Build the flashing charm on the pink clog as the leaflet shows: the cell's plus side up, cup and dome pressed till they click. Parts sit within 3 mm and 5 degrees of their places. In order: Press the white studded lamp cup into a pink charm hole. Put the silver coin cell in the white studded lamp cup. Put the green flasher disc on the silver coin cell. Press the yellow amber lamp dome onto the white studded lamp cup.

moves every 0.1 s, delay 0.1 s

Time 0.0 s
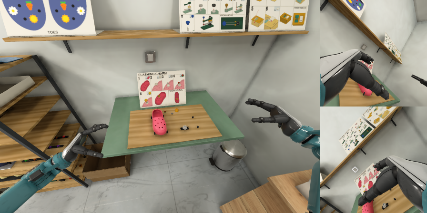C541 R599577333407504538537496593096t515488623i521606624m504606625e600609237 L446600311599506514511536407096t515512623i521394624m504394625e388590216

hold
B502498504
B506492516
B512484531
B518476545
B522470556
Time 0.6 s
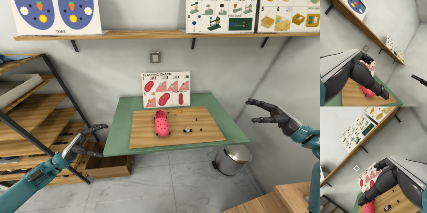C541 R599577333407504538538496593096t515488623i521606624m504606625e600609237 L446600311599506514511536407096t515512623i521394624m504394625e388590216

B525467564
B528466568
B528466569
B526467565
B523470558
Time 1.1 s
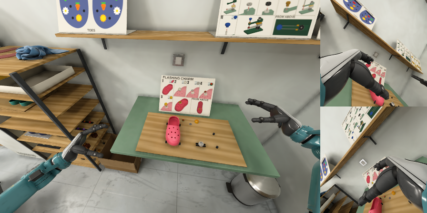C541 R599577333407504538537496593096t515488623i521606624m504606625e598609233 L446601311599507514511536407096t515512623i521394624m504394625e386590217

B519476548
B513483535
B507490520
hold
hold
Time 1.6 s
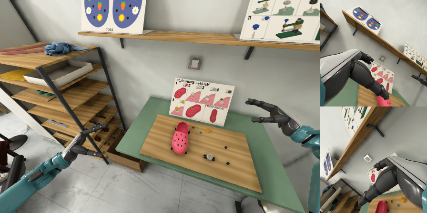C541 R599577333407504537537496593096t515488623i521606624m504606625e600609237 L446600311599507514511536407096t515512623i521394624m504394625e388590216

hold
hold
hold
hold
hold
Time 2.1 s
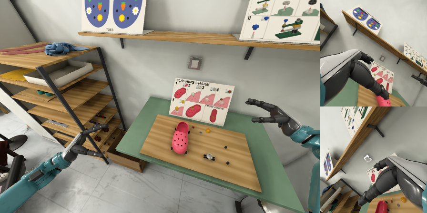C541 R599577333407504538537496593096t515488623i521606624m504606625e600609237 L446600311599506514511536407096t515512623i521394624m504394625e388590216

hold
Ri499500500m500496500
Ri497500500m500476497
Ri496500500m501449480
Ri495500500m502444456
Rm502464456
Rm501487472
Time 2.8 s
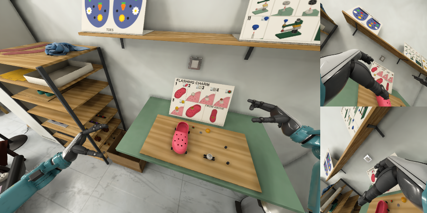C541 R599577333407504538537496593078t515488623i517605624m505557606e600609237 L446600311599506514511536407096t515512623i521394624m504394625e388590216

Rm501497491
Rm500499495
hold
hold
R496511496497503496500t500502501i500492502
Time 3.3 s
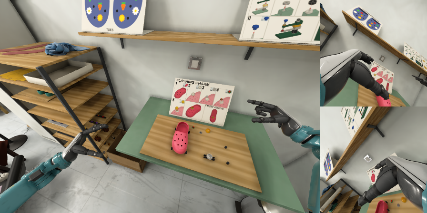C541 R599577333407504538537496593072t515488623i515605624m506544575e600609237 L446600311599506514511536407096t515512623i521394624m504394625e388590216

R492523492493507493500t500507502i500487502
R489531490491510491500t500512501i500484501
R488533490490511489500t500512501i500488500
R488535489489511489500t500510500i500490500
R487535489489511489500i500495500
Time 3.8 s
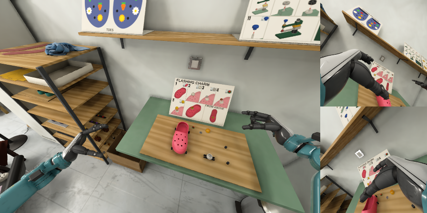C541 R594591329416524549551502586052t515499625i515588625m506544575e594612223 L446600311599506514511536407096t515512623i521394624m504394625e388590216

R487535489489511488500i500495500
R487535490489511488500t500502498e479503479
R487535490489511489500t500507499e485500478
R487535490489510489500t500502500i500496500m500500499e488498479
R487536490490510488500t501511500i501486499m500500497e486498482
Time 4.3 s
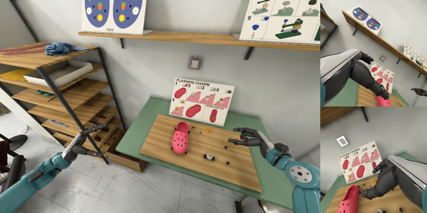C541 R589610324433548557567505574041t515506624i515582625m506544575e586613213 L446601311599506514511536407096t515512623i521394624m504394625e388590216

R487536490490511488500t500503500i499500500m500500499e482500486
R487536491489511489500t500507500i500497500e480501491
R488536492489511489500t499500500i499508500e480502495
R489537494491510490500t500499500m500500501e484501497
R490536496493507492500e490501498
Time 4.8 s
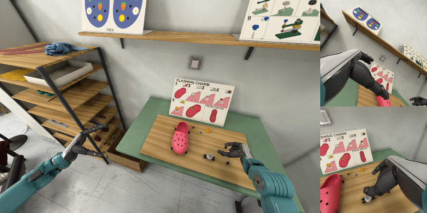C541 R582632319459572556582502557032t515514625i515578625m506544574e575613206 L446600311599506514511536407096t515512623i521394624m504394625e388590216

R491533499496504495500e502499499
R494529501e512498500
R497522502e512499502
R498515502e509500503
R499508502e507500503
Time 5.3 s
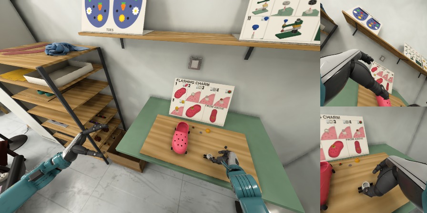C541 R579647318467577554585500552035t515512625i515581625m506544574e578613206 L446600311599506514511536407096t515512623i521394624m504394625e388590216

R500503501e507499502
hold
hold
hold
R497509504t500503500i500497500e504501506
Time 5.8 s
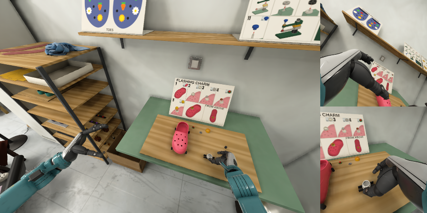C541 R579648319467577554585500553035t515512625i515581625m506544574e579612206 L446600311599506514511536407096t515512623i521394624m504394625e388590216

R494518509499499500500t500506500i500495500e508502511
R494519509i500495500e509502512
R496514507t500505500i500495500e509501510
R498509504t500504500i500495500e506500506
R499505503t500504500i500495500e501500504
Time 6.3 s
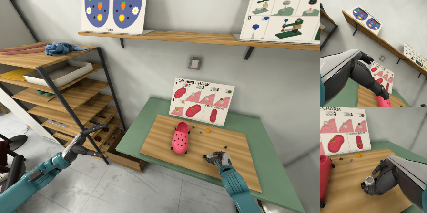C541 R576655322466578553585500553027t515518625i515576625m506544574e583613211 L446600311599506514511536407096t515512623i521394624m504394625e388590216

Rt500504500i500495500e499500501
R500501500t500504500i500495500
Rt500505500i500495500
Rt500505500i500495500
Rt500505500i500495500
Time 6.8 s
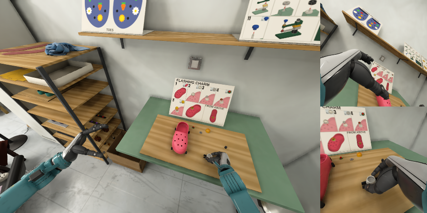C541 R576657323466578553585500553018t515523625i515569625m506544574e583613212 L446601311599506514511536407096t515512623i521394624m504394625e388590216

Rt500505500i500495500
Rt500505500i500497500
Rt500503499i501497499
Rt500507498i501493498m500500497
hold
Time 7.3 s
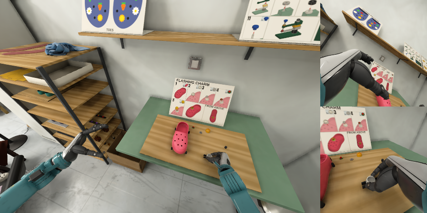C541 R576657323466578553585500553011t516528625i516565625m506544574e583613212 L446601311599506514511536407096t515512623i521394624m504394625e388590216

Rt500505499i500495499m500500497
R500498500m500500497
R500495500m500500497
R500493500m500500497
R499492500
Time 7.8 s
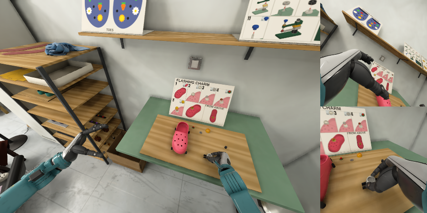C541 R576656323466577553585500553011t515528625i515565625m506544569e583613212 L446601311599506514511536407096t515512623i521394624m504394625e388590216

R497484502
R493475504501500500500e503501504
R486467508503497499500e503501506
R479463511506494497500e500502508
R473464515508492496500e496503511
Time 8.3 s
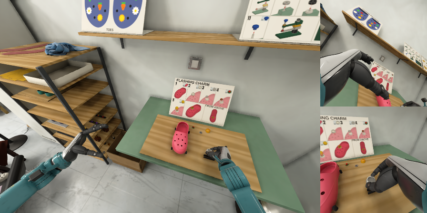C541 R570641326466576556582496557011t515528625i515565625m506544568e584613214 L446600311599506514511536407096t515512623i521394624m504394625e388590216

R467469518509492496500e492505515
R462476521509492496500e495505521
R460484522509492496500e496504524
R460493522509492496500e495504524
R462499521508492497500e496503524
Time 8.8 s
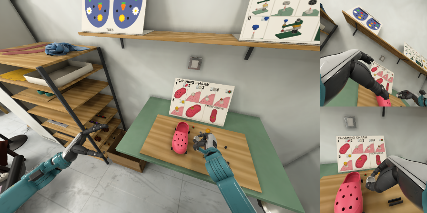C541 R550630337463569562572480566011t515528625i515565625m506544568e580616225 L446601311599506514511536407096t515512623i521394624m504394625e388590216

R467504519506493497500e494502521
R472506517505494498500t500506499i500494499m500500499e494501520
R479510515503497499500t500505499i500495499e498500519
R486512512i501495499e502499518
R494512508e504498512
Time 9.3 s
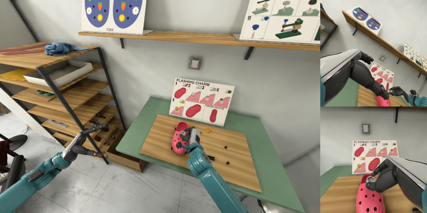C541 R537634345460566564566472570011t515528625i515565626m506544567e578616236 L446600311599506514511536407096t515512623i521394624m504394625e388590216

R499510504e505498507
R501506502
R501503501
hold
hold
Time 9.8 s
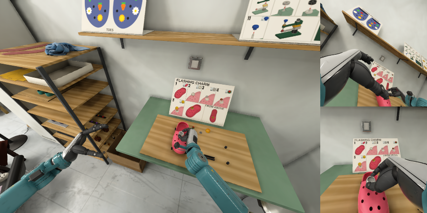C541 R536637347460566564566472570011t515528625i516565626m506544567e580616238 L446601311599506514511536407096t515512623i521394624m504394625e388590216

hold
R501501500501500500500
R502503501501500499500
R501504501501500499500
R501504502
R501505501
R501505501
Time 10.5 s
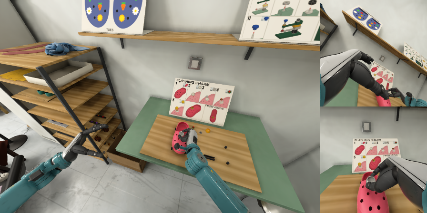C541 R537639347461565565566471569011t515528625i516565626m506544567e579616238 L446601311599506514511536407096t515512623i521394624m504394625e388590216

R501506501
R501507501
R501508501t500507498i500493498m500500499
R502510501t500508498
R502511501t499509498i501491498m500501498
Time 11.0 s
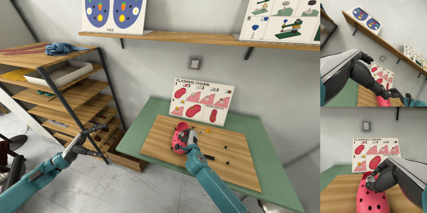C541 R537640348460564566566470569010t518529624i515564625m506544567e579616238 L446601311599506514511536407096t515512623i521394624m504394625e388590216

R502512501t497510497i501490497m500501498
R502514501i501489497m500501498
R501515502i501489497m500500498
R500516503t496510497
R499516504t496510498
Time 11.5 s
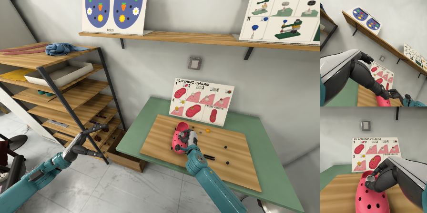C541 R538641349460564566566470569010t520529624i515564625m506545564e578616238 L446601312599506514511536407096t515512623i521394624m504394625e388590216

R499518505
R500501502499500500500
hold
hold
hold
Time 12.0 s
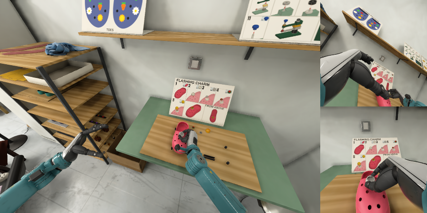C541 R538641348460563566566470569010t519529625i515564625m506545563e578616237 L446601311599506514511536407096t515512623i521394624m504394625e388590216

hold
hold
R500501500t499511497
R500500499
R500499500
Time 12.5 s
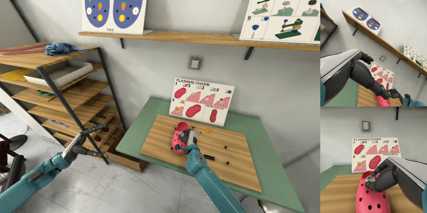C541 R538641349460564566566470569010t518529624i515564625m506545563e578616237 L446600311599506514511536407096t515512623i521394624m504394625e388590216

Rt499509498i501491498
Rt499506499i501494499
Rt499504499i501495499m500500501
Rm500500502
Rt500505499m500500503
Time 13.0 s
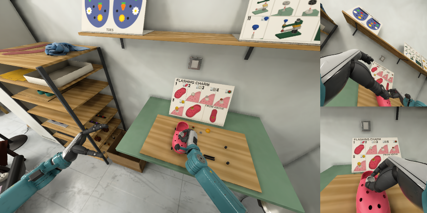C541 R538641348460564566566470569011t518528625i515565626m506545563e578616237 L446600311599506514511536407096t515512623i521394624m504394625e388590216

hold
hold
R500502500
R499505500
R499507501
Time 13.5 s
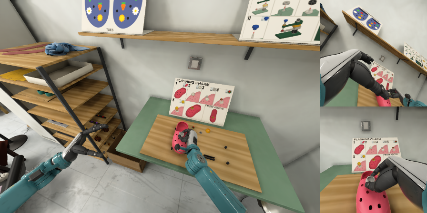C541 R538641349460564566566470569011t518528625i515565625m506544566e578616237 L446601311599506514511536407096t515512623i521394624m504394625e388590216

R500508502t500506498i500494498
R500510502t500506498i501493498e502499504
R500512502t499508498i500492498m500500499e504499505
R500514503i501491498m500500498e504499506
R500516503t497510498i501490498e503499506
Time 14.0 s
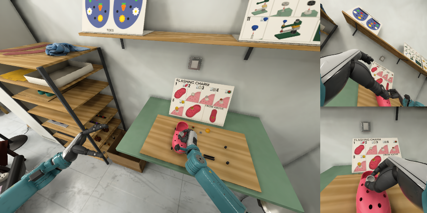C541 R538642350460562567566469568011t520529624i516565625m506545566e579616239 L446601312599506514511536407096t515512623i521394624m504394625e388590217

R500501501499500500500i501489498m500500498e499500499
hold
R499502502t497510497i501489497
hold
hold
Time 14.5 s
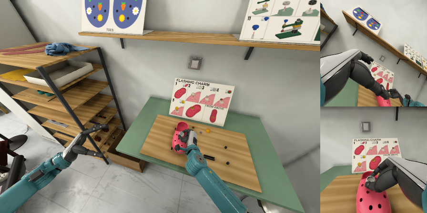C541 R537641349460562567566469568010t518529624i515564625m507544563e579616238 L446601312599506514511536407096t515512623i521394624m504394625e388590216

hold
R499501499498500500500
R499500498
R499500499
R499500499
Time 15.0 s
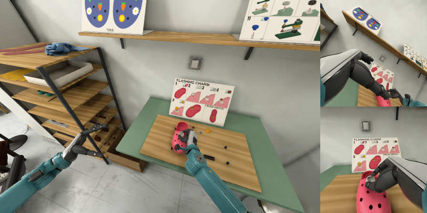C541 R537641348460563566566470569010t518529624i515564625m507545563e579616238 L446601311599506514511536407096t515512623i521394624m504394625e388590216

hold
Rt500511497
Rt500508498i501493498
Rt500505499i500496499m500500501
Rt500504499i500496499
R500500500500499499500t500501500i500498500
R500500500500498499500t500499500i501500500m500500499
R501500500500497499500t500498500i501500500
R501500500500497499500t500498500i501501500
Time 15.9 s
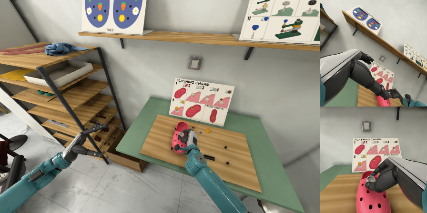C541 R537641348459564565565469570012t518528624i515566626m507544563e580616238 L446601311599506514511536407096t515512623i521394624m504394625e388590216

R500499501500497499500t500497500i500502500
R500498500499497499500t499494500i499506500m500500502
R500494498498497498500t498493500i499508500m500499506
R501489496497497497500m500498507
R502481495494497494500i500503500m500499507
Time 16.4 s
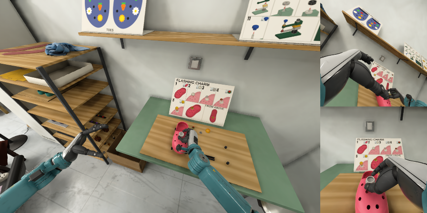C541 R537639348458566562560469574022t517521624i515573626m507544567e585614240 L446601311599506514511536407096t515512623i521394624m504394625e388590216

R504476494492496492500m500500506
R507474497491494491500t499499500
R511474501491494490500
R513478506491494491500e522484526
R513484508493495493500e519485524
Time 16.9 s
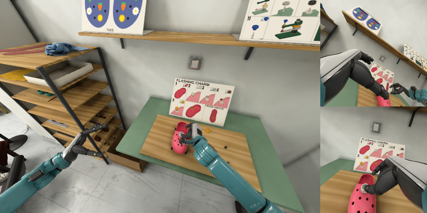C541 R541628346464579550550471582024t515519624i515574626m507543574e593610247 L446601311599506514511536407096t515512623i521394624m504394625e388590216

R509491506496497496500
R503497502498499498500
hold
hold
hold
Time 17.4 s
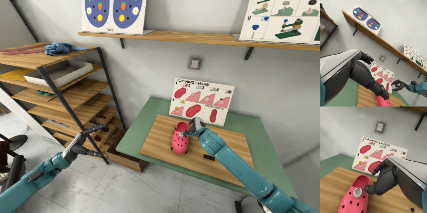C541 R544624348468585542544474586025t515519624i515574626m507543574e598606253 L446601311599506514511536407096t515512623i521394624m504394625e388590216

Rt500497501i500505501
Rt500487501i500515501
Rt500478501i500524500
Rt500474498i500522498
Rt500480497i500517497
hold
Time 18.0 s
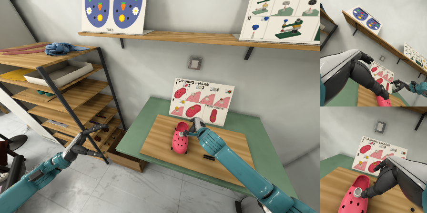C541 R544624348468585542544474586057t515499626i515598626m507543574e598606253 L446601311599506514511536407096t515512623i521394624m504394625e388590216

hold
hold
hold
hold
R506504505498498498500t500506502i500494502
R513509509496496495500t500512501i500487502
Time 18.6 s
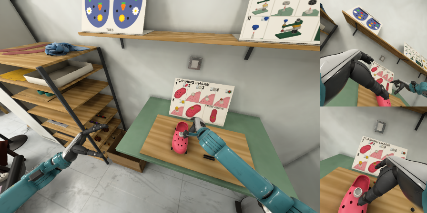C541 R544624348468585542544474586071t515488623i515606624m507543574e598606253 L446601311599506514511536407096t515512623i521394624m504394625e388590216

R518512513494495493500t500515500i500483498
R519514514493494493500i500487496
R520515515492493492500t500508494i500490489
R521516515492493491500t500510488i501489485
R521516515492493491500t501511484i502490487
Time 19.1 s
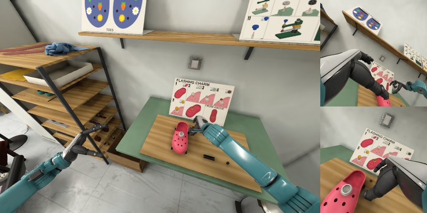C541 R553631354475592529532479592045t515505623i515585620m507543574e604600260 L446601311599506514511536407096t515512623i521394624m504394625e388590216

R521516515492493492500t501510487i501491492
R521515515492493492500i500498498
R520516515492493491500i500497500
R520517515492493491500t500503499i500500501
R519518515492493492500i500497499
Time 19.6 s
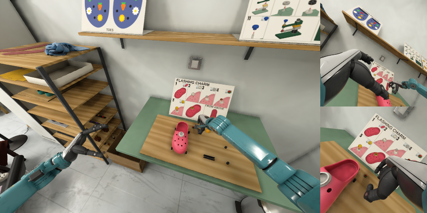C541 R566641362489599511515491598025t516518606i516573608m507543574e605593271 L446601311599506514511536407096t515512623i521394624m504394625e388590216

R518520514493494492500i500499500
R515521512494495493500i500498499
R512522508497497496500t500502500i500497499m500500499
R509521506t500499500i500499500m500500501
R506519503500500500500t500501500i500501500
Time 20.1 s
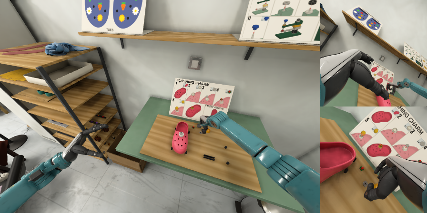C541 R574651368500600500506500600022t516521606i517571607m507543574e601590277 L446601311599506514511536407096t515512623i521394624m504394625e388590216

R502516501
R501513500
R500509500
R499505500
R500503500
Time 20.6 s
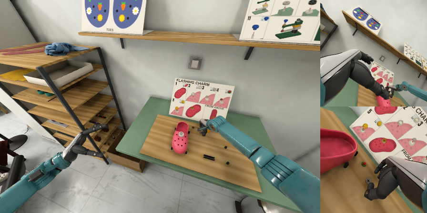C541 R576659369500600500506500600021t516522606i517572607m507543575e597592278 L446601311599506514511536407096t515512623i521394624m504394625e388590216

hold
hold
hold
R500506500t501505500i500496500
R499512500
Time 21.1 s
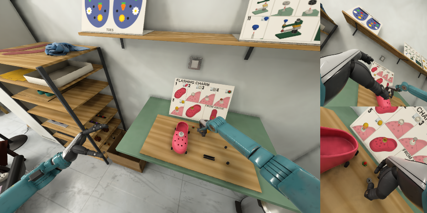C541 R576660369500600500506500600021t516522606i517572607m507543575e597592278 L446601311599506514511536407096t515512623i521394624m504394625e388590216

R499513500i501496500
R500509500i500496500
R500505500t500501500i500496500
R500503500t500501500i500496500
R500501500t500503500i500496500
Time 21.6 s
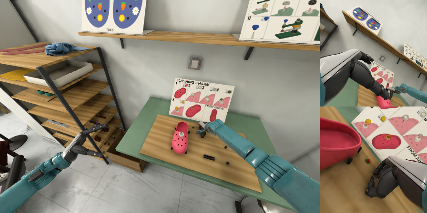C541 R575665369500600500506500600012t517527606i518565607m507543575e594593278 L446601311599506514511536407096t515512623i521394624m504394625e388590216

Rt500503500i500496500
Rt500504500i500496500
Ri500496500
Rt501503500i501496500
Rt500500499i500499499m500500499
Rt501503498i501497498m500500497
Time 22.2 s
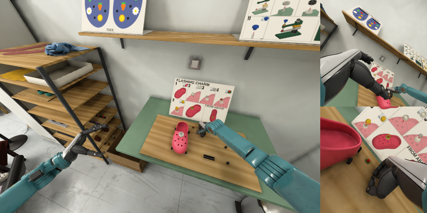C541 R575665369500600500506500600007t517530607i518561608m507543575e594593278 L446601311599506514511536407096t515512623i521394624m504394625e388590216

Rt501505497i501495497
Rm500500497
Rt500506497i501493497m500500497
Ri501492497m500500497
R500498500m500500497
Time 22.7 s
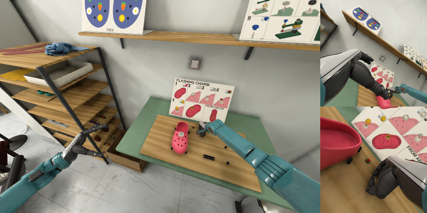C541 R575665369500600500506500600006t518531606i518561608m507543570e594593278 L446601311599506514511536407096t515512623i521394624m504394625e388590216

R500496500
R500493500m500500497
R500491500
R497483499m500500497e510494499
R493473497500499500500
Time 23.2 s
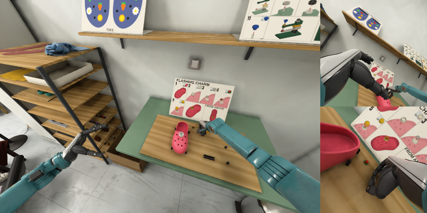C541 R575660368500600500506500600006t518531607i518561608m507543566e597592277 L446601311599506514511536407096t515512623i521394624m504394625e388590216

R487465493502494498500m500501498
R481461489505490497500
R475460486507487496500
R470462484507486496500m500501499
R464470480507486496500
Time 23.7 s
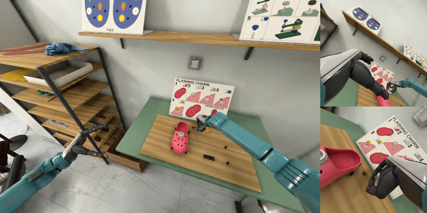C541 R566642364504600509490491599007t518531607i518561609m507544564e605590274 L446601311599506514511536407096t515512623i521394624m504394625e388590216

R460478478507486496500
R459488478507486496500
R460496479506487496500
R464502481505489497500e493507498
R469506484505491497500
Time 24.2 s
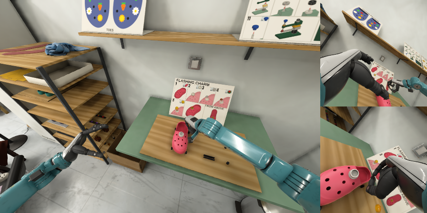C541 R544634352508597524464480591007t518531607i518561609m507545563e605593270 L446601311599506514511536407096t515512623i521394624m504394625e388590216

R476510490503494498500
R483513494
R491513499
R497510501
R500506501
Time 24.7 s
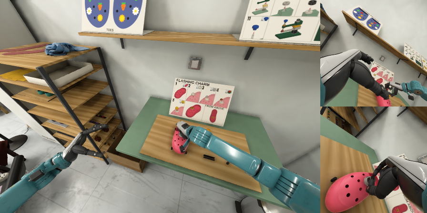C541 R536639349508596527459478588007t518531607i518561609m507545563e601596270 L446601311599506514511536407096t515512623i521394624m504394625e388590216

R501503501
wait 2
R500500500
hold
Rt499505497i502492495
R500501501
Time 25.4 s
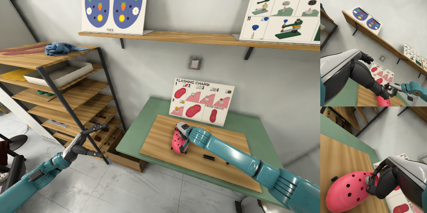C541 R536641349508596527459478588007t518531607i518561608m507545563e600597269 L446601311599506514511536407096t515512623i521394624m504394625e388590216

hold
R500502501
R501503501
hold
R500502500
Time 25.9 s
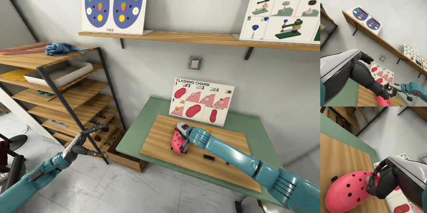C541 R536642350508596527459478588007t517531607i519561608m507545563e600597269 L446601311599506514511536407096t515512623i521394624m504394625e388590216

hold
R500501500
hold
hold
R500500500501501500500t500503499i500496498
R500500500501502501500t500500499i500499500
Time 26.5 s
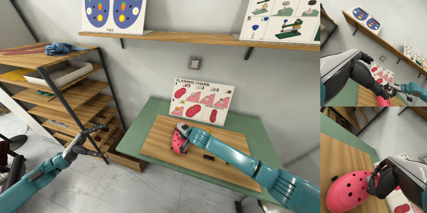C541 R536642350508596528459478589007t517531607i519561608m507545563e600597269 L446601311599506514511536407096t515512623i521394624m504394625e388590216

R500500500500502501500t500499500i500501500
R500499500500503501500t500498500i500502500
R500498500500503501500t500497501i500503500
R500497499500503501500t499494500i499507500m500499504
R500494498500503502500t500493501i499509500m500500506
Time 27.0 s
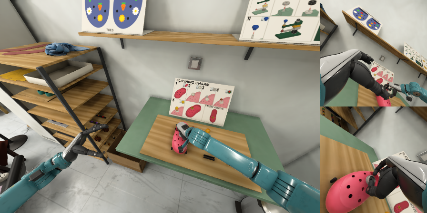C541 R536641350507596527464477590012t517528607i518564608m507545564e599598268 L446601311599506514511536407096t515512623i521394624m504394625e388590216

R500490496501504504500t500494500m500500506
R500482495501506506500t500497499i499504499m500500506
R502477496501508508500m500499505
R507475499501510509500i499500500
R513476503501510509500m500499502e508496498
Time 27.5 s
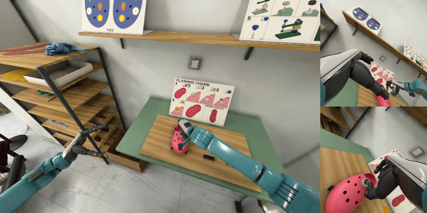C541 R537633348500596528476473593021t517522606i517572607m507544573e600599266 L446601311599506514511536407096t515512623i521394624m504394625e388590216

R516481507500509509500
R516487508500507507500
R509493505500504504500
R503498502
hold
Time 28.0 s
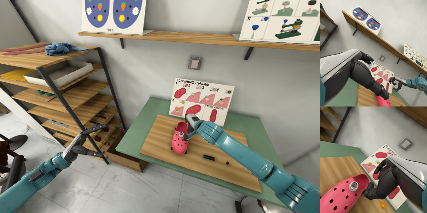C541 R543625351492595529492470595020t517522606i517571608m507543574e603597265 L446601311599506514511536407096t515512623i521394624m504394625e388590216

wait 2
Rt500498504i499504505
Rt501490513i498514514
Rt501478517i498526516
Rt500471513i500528510
Rt500476505
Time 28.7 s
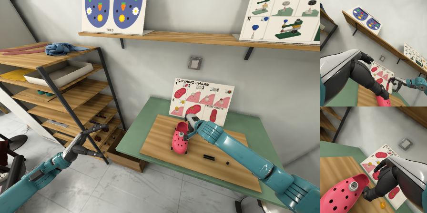C541 R543626351492595529492470595053t518502624i514598625m507543574e603597265 L446601311599506514511536407096t515512623i521394624m504394625e388590216

Rt498487500i501508499
Rt498495498
Rt498498499
R501500501501502501500t499502501i500497501
R506503504501507505500t500508502i500491502
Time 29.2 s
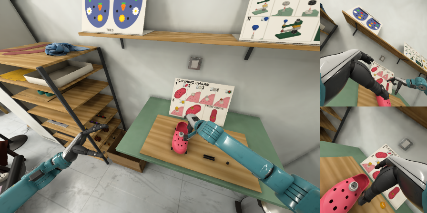C541 R543625351492595530493470595070t515489623i515605624m507543574e603598265 L446601311599506514511536407096t515512623i521394624m504394625e388590216

R511507508501511510500t500511501i500489501
R514509510501514512500t500514500i500488500
R515509510501515512500t500511500i500489500
R515508510501514512500t500511500i500488500
R514509509501514512500t500513500i500487500
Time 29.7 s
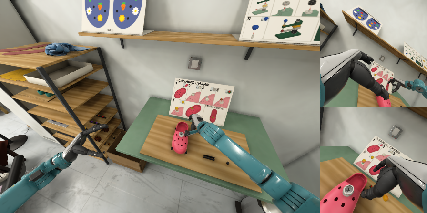C541 R549629355482592533519470593046t515505624i515588625m507543574e601601261 L446601311599506514511536407096t515512623i521394624m504394625e388590216

R514509509502515512500t500512500i500489500
R514509510502515512500t500511500i500488500
R515509510501515512500t500509500i500490500e491507496
R514509510501515512500t500508500i500495500
R514509509501515512500t500499500i500498500
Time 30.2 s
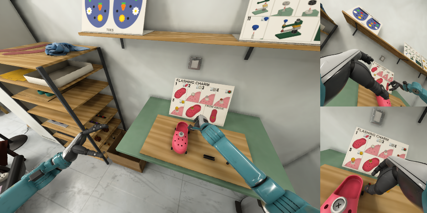C541 R556633361471586542550476584021t515521625i515570625m507543574e596606258 L446601311599506514511536407096t515512623i521394624m504394625e388590216

R514509509501514511500t500504499i500493499m500500499
R514509510501514511500t500503500i500498500m500500501
R513510510501515512500t500505499i500496499m499500500
R512511509502515512500t500501500i500502500m499500501
R512512509502514511500
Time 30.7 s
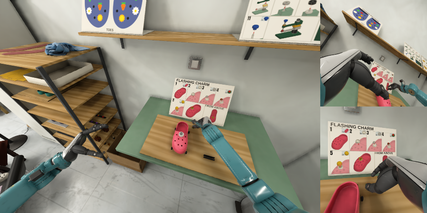C541 R563638367465578551574489566014t515526624i515566625m506543574e589609257 L446601311599506514511536407096t515512623i521394624m504394625e388590216

R512514510501513510500
R511517512501511508500
R508521511500506505500
R504523510e495497510
R501520507e496497508
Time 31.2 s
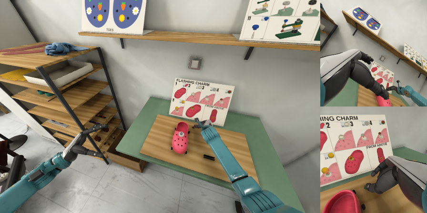C541 R568649373464572559585501552015t515525624i516568625m506543574e580610261 L446601311599506514511536407096t515512623i521394624m504394625e388590216

R500514505e495498505
R499508502e496499503
Re499500501
R500501500
R500500500
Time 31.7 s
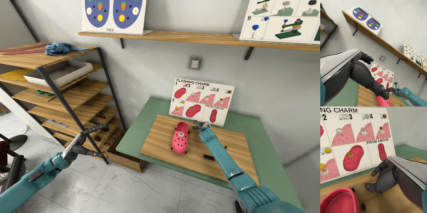C541 R568653374464573559585500552015t515525624i516568625m506543574e579609262 L446601311599506514511536407096t515512623i521394624m504394625e388590216

hold
hold
R497509504t500502500i500499500
R494517509501500500500t500504500i500497500
R494517509
R495514507t500504500i500497500
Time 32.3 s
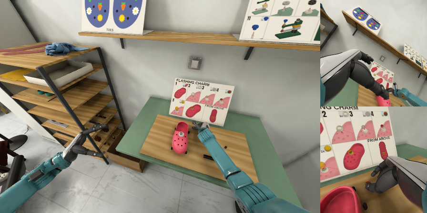C541 R566657377464572559585500552012t515527624i516566625m506543574e575608266 L446601311599506514511536407096t515512623i521394624m504394625e388590216

R497509504t500503500i500497500
R499505503t500503500i500496500
Rt500503500
R500501500t500503500i500496500
Rt500504500i500496500
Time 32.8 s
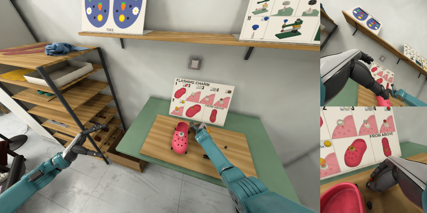C541 R565661379464572559585500552006t516531624i516562625m506543574e573607268 L446601311599506514511536407096t515512623i521394624m504394625e388590216

Rt499504500i500496500
Rt499504500i500496500
Rt499505500i500496500
Rt499505500i500496500
Rt499502499i500499499
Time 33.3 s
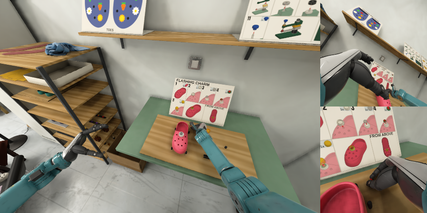C541 R565661379464572559585500552001t516534625i516557626m506543574e573607268 L446601311599506514511536407096t515512623i521394624m504394625e388590216

Rt499505498i501496498m500500498
R501499500m501500497
R501496500t499507498i501495499
R500493501m500500497
R499491500m500500497
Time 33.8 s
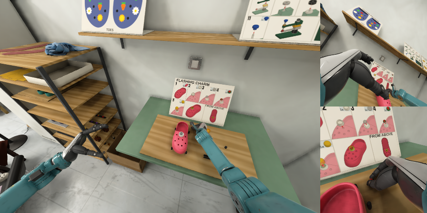C541 R565660378464572559585500552000t515535624i516556625m506543572e573607268 L446601311599506514511536407096t515512623i521394624m504394625e388590216

R497483498t501505499e510501495
R495474495500499500500e514502492
R491466490503496499500e515505485
R487461485505494497500e515507480
R483460480507492496500e514507477
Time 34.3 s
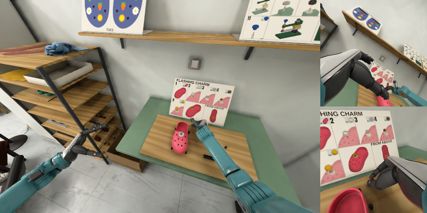C541 R563647375463571560583497555000t515536625i516556626m506543569e580609261 L446601311599506514511536407096t515512623i521394624m504394625e388590216

R479462476508491497500e512507475
R475470471509491497500e508507473
R471478468508492497500e505508471
R470488467508492497500
R471496468507492497500
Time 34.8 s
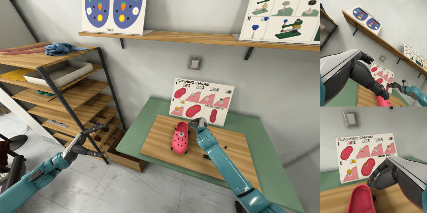C541 R550630360458565564574483565000t515536625i516556626m506543569e584613247 L446601311599506514511536407096t515512623i521394624m504394625e388590216

R474502471507493497500
R478506475506494498500
R482510482503496499500
R487513489
R493513496t502505499m500501499
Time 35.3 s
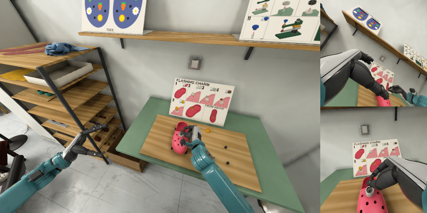C541 R539632348454560565566474570000t515536625i516556626m506543569e581616236 L446601311599506514511536407096t515512623i521394624m504394625e388590216

R499512500e498500499
R501507502e501499501
Re501500501
hold
R500500500
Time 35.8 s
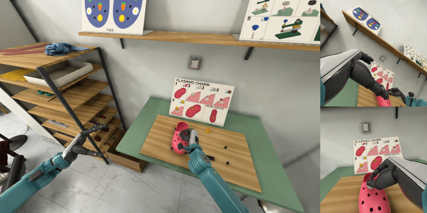C541 R537637347454560565566475571000t516536625i516556626m506544568e579616235 L446601311599506514511536407096t515512623i521394624m504394625e388590216

hold
hold
R500502501499500501500
R500503502499500502500
R501503502
R500503501
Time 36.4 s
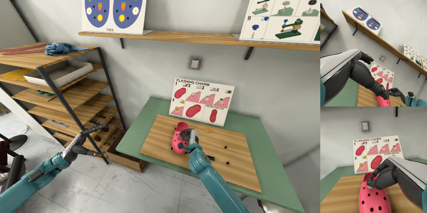C541 R537637348453560564566476571000t516536625i516556626m506544568e579616236 L446601311599506514511536407096t515512623i521394624m504394625e388590216

R500502501
R500502501
hold
hold
hold
R500501500500501500500t500503499i500498499
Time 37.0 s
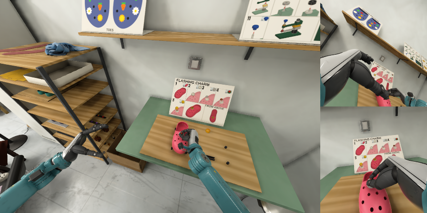C541 R537638348453560564566476571000t516535625i516556625m506544568e579616236 L446601311599506514511536407096t515512623i521394624m504394625e388590216

R500501500500502501500t500501500i500501500
R500501500500502501500t500499500e499500501
R500500500500503501500t500498500i500502500e502499503
R500500500500503501500t500498500i499503500e502499503
R500500500500503501500t500497500i499504500e501500502
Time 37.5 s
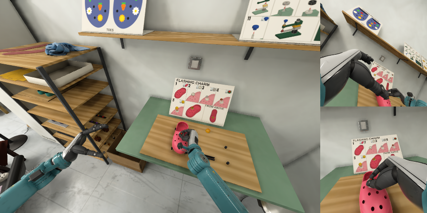C541 R537638348454559566569477569002t516534625i517557625m507544568e578616236 L446601311599506514511536407096t515512623i521394624m504394625e388590216

R500499500500502500500t500493499i499511500m500500502e501500502
R500497499500502500500t500488499i499518500e502500502
R501491496499503501500t499485499i499525499m500500502e502499500
R503484494498504501500t499483500i499519500m500500502e502499498
R512478494497505501500i500510500m500499504e506499498
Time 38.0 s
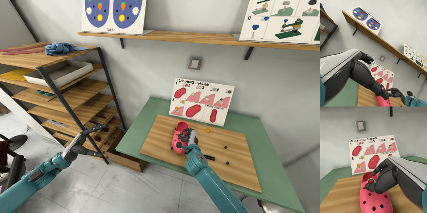C541 R537636347457559568573479565026t516520624i515578625m507544570e579616236 L446601311599506514511536407096t515512623i521394624m504394625e388590216

R523475497496506502500t500493500i500502501
R536481505495507502500t500498500
R546489513494508502500
R550497517493509503500e520493515
R550504518493509503500e520492516
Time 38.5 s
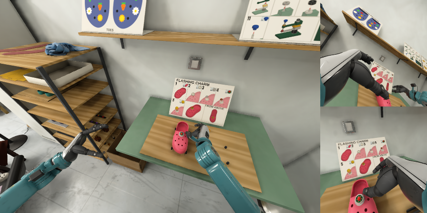C541 R555627349463564568582487556037t515511624i515583626m507543574e587614240 L446601311599506514511536407096t515512623i521394624m504394625e388590216

R549511518494509502500e516493514
R547516518494509502500e512493513
R545521517494509502500
R543524517494508502500
R537527515495507502500
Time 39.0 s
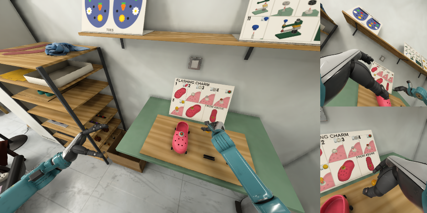C541 R578634358470570565589496545037t515511624i515583626m507543574e592611246 L446601311599506514511536407096t515512623i521394624m504394625e388590216

R529528514496506501500
R517529511
R508526509
R503520506
R500514504e497499505
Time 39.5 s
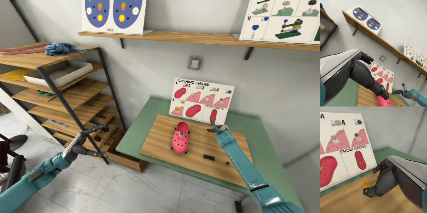C541 R592650365474573563593500538037t515511624i515583626m507543574e590609254 L446601311599506514511536407096t515512623i521394624m504394625e388590216

R499508502
hold
hold
hold
R498508505t500505500i500495500
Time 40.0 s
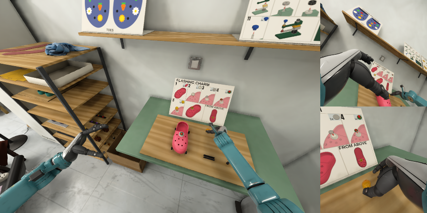C541 R591653366474573563593500538037t515511624i515583626m507543574e590609255 L446601311599506514511536407096t515512623i521394624m504394625e388590216

R496516509500501501500
R495517510
R496513508t500504500i500495500
R498508505i500495500
R499505502t500503500i500495500
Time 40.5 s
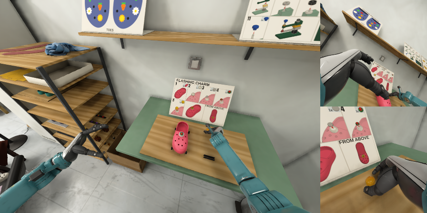C541 R590659370474573563593501537029t515516625i515577626m507543574e585609259 L446601311599506514511536407096t515512623i521394624m504394625e388590216

R500502501t500504500i500494500
Rt500504500i500494500
Rt500504500i500494500
Rt500505500i500494500
Rt500505500i500494500
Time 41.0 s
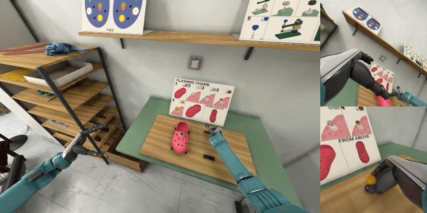C541 R590660371474573563593501537018t515522625i515568626m507543574e584609260 L446601311599506514511536407096t515512623i521394624m504394625e388590216

Rt500505500i500494500
Rt500502499i500496499
Rt500506498i501493497m500500498
Rt501511497i502489496m500500497
Rm500500497
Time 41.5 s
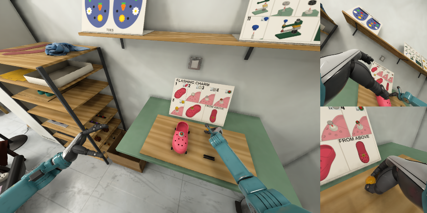C541 R590660371474573563593501537016t515523624i515565625m507543572e584609260 L446601311599506514511536407096t515512623i521394624m504394625e388590216

Rm500500497
R500498500i501491498m500500497
R500495500m500500497
R500493500m500500497
R499491500
R496483499m500500497
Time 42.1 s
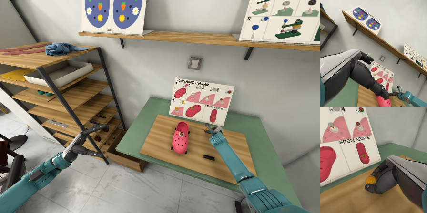C541 R589658371474573563593501537015t515524624i515565625m507543568e585609260 L446601311599506514511536407096t515512623i521394624m504394625e388590216

R492474496501499499500
R485467492503496498500m500500497e511502487
R478463489504492498500
R473463487505490497500
R468464486506489497500m500501499
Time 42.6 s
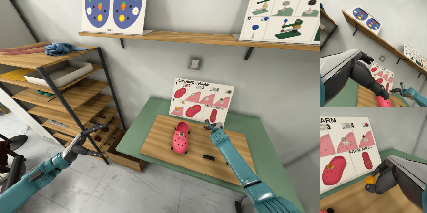C541 R582642367471571565590496544015t515524624i515565625m507544564e590610253 L446601311599506514511536407096t515512623i521394624m504394625e388590216

R464469483507488497500
R460476481507488497500
R456486480506489497500e497505484
R455493479506489497500e495505484
R457498480506489497500e492506484
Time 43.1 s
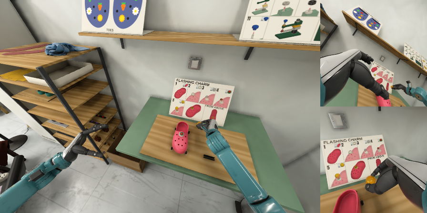C541 R563629358463566566580486559016t515524624i515565625m507544563e590612245 L446601311599506514511536407096t515512623i521394624m504394625e388590216

R459501481506490497500e490506485
R463504484505491498500
R468506487504492498500
R476510491503495499500
R483513495
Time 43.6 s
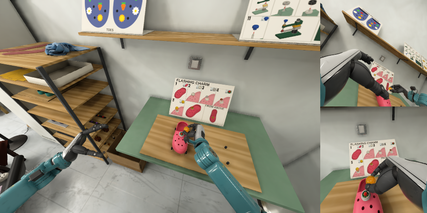C541 R542629348455561565568476570016t515524624i515565625m507544563e585615238 L446601311599506514511536407096t515512623i521394624m504394625e388590216

R491513499
R497511501
R500507501
R501503501
hold
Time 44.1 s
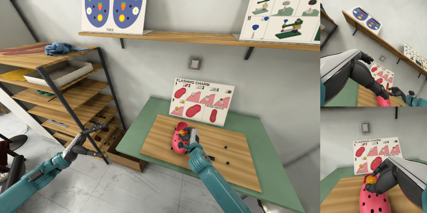C541 R537635347454561565566475570016t515524624i515565625m507544563e580616236 L446601311599506514511536407096t515512623i521394624m504394625e388590216

hold
R500500500
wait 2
R500502501499500500500
R501504502498500500500
R501504502
R501504501
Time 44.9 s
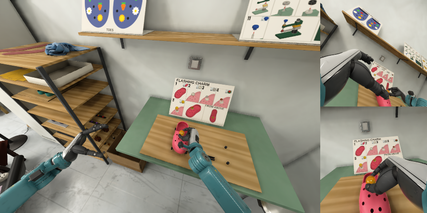C541 R537636348454562564567476571016t515524624i515565625m507544563e580616237 L446601311599506514511536407096t515512623i521394624m504394625e388590216

R500503501
R500504501
R500504501
R501504501e502499502
R501505501
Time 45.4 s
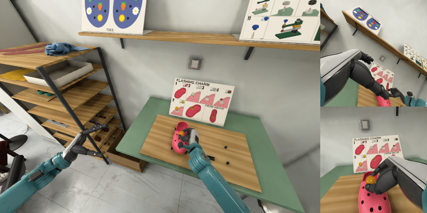C541 R538639348454562564566476571016t515524624i515565625m507544563e580616237 L446601311599506514511536407096t515512623i521394624m504394625e388590216

R501506501
R501506501
R501507501
R502509501t499510498i502490497m500501500
R500500501500500500500
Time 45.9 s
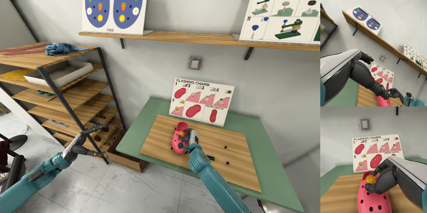C541 R538640349454561564566476571016t516524624i515565625m507544563e580616238 L446601311599506514511536407096t515512623i521394624m504394625e388590216

R500499500
hold
hold
hold
hold
R500501500499500500500
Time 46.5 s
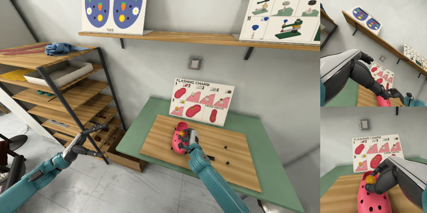C541 R538640349454561564566476571016t516524624i516565625m507545563e580616237 L446601311599506514511536407096t515512623i521394624m504394625e388590216

R500500499
R500499499
hold
R500499500
R500499500
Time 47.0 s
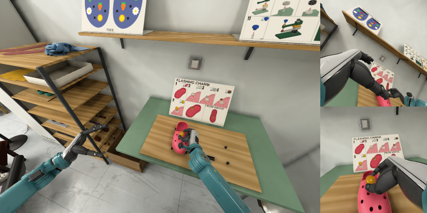C541 R538640349454562564566477571016t516524624i516565625m507545563e580616237 L446601311599506514511536407096t515512623i521394624m504394625e388590216

hold
hold
R500499500500501500500t500505499i500495499
R500500500500503501500t501500500i500499500
R499500500501503501500t500499500i500501500e496501499
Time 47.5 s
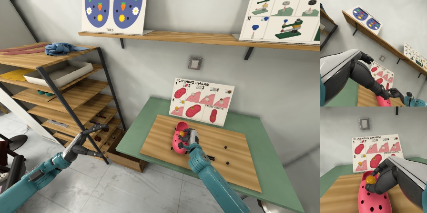C541 R538639349454561564568477570017t515523624i516566625m507545563e579616237 L446601311599506514511536407096t515512623i521394624m504394625e388590216

R499500499501503501500t500498500i500502500e499500501
R500499499500503501500t500498500i500502500
R500498499t500497500i500503500
R500494497499501501500t500492500i500510500m500499504
R501489495497501501500t500487500i500515500m500498507
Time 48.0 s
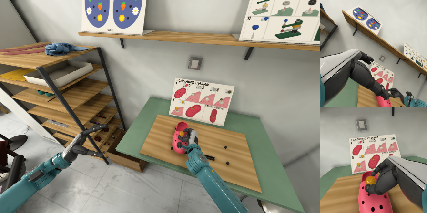C541 R538638348456561566571478567024t515519624i516571625m507545564e578616237 L446601311599506514511536407096t515512623i521394624m504394625e388590216

R505481491495501501500t500484500i499518500m500498507
R509475486494500502500t500489500m499499507
R516474481493500503500i500507500
R521475478492500503500
R522479479492500503500m500501502e527492494
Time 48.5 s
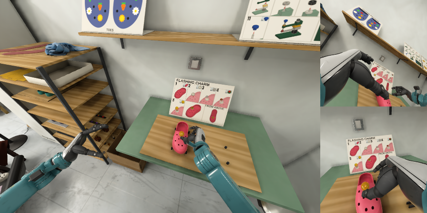C541 R543628341454565560572487568046t515504624i515588626m506543573e584615235 L446601311599506514511536407096t515512623i521394624m504394625e388590216

R522484481493500503500e526491495
R520487485494501502500e521492495
R517490487495501501500
R513493490496500501500
R509495493497500501500
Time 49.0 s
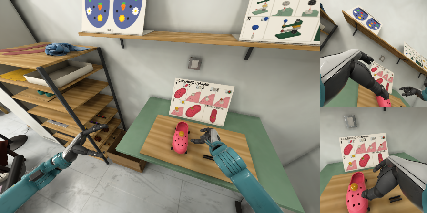C541 R554620332452570553573498568047t515504624i515589626m506544574e596611231 L446601311599506514511536407096t515512623i521394624m504394625e388590216

R505497497
hold
hold
hold
hold
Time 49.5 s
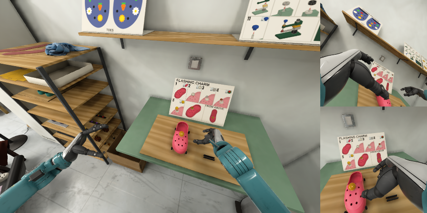C541 R555619330452571552573500568047t515504624i515589626m506544574e599610231 L446601311599506514511536407096t515512623i521394624m504394625e388590216

hold
hold
hold
hold
hold
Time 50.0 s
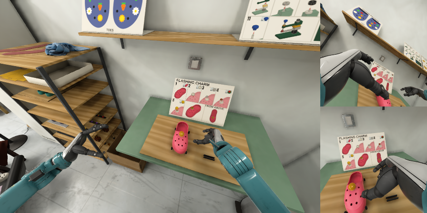C541 R555619330452571552573500568047t515504624i515589626m506544574e599610231 L446601311599506514511536407096t515512623i521394624m504394625e388590216

done
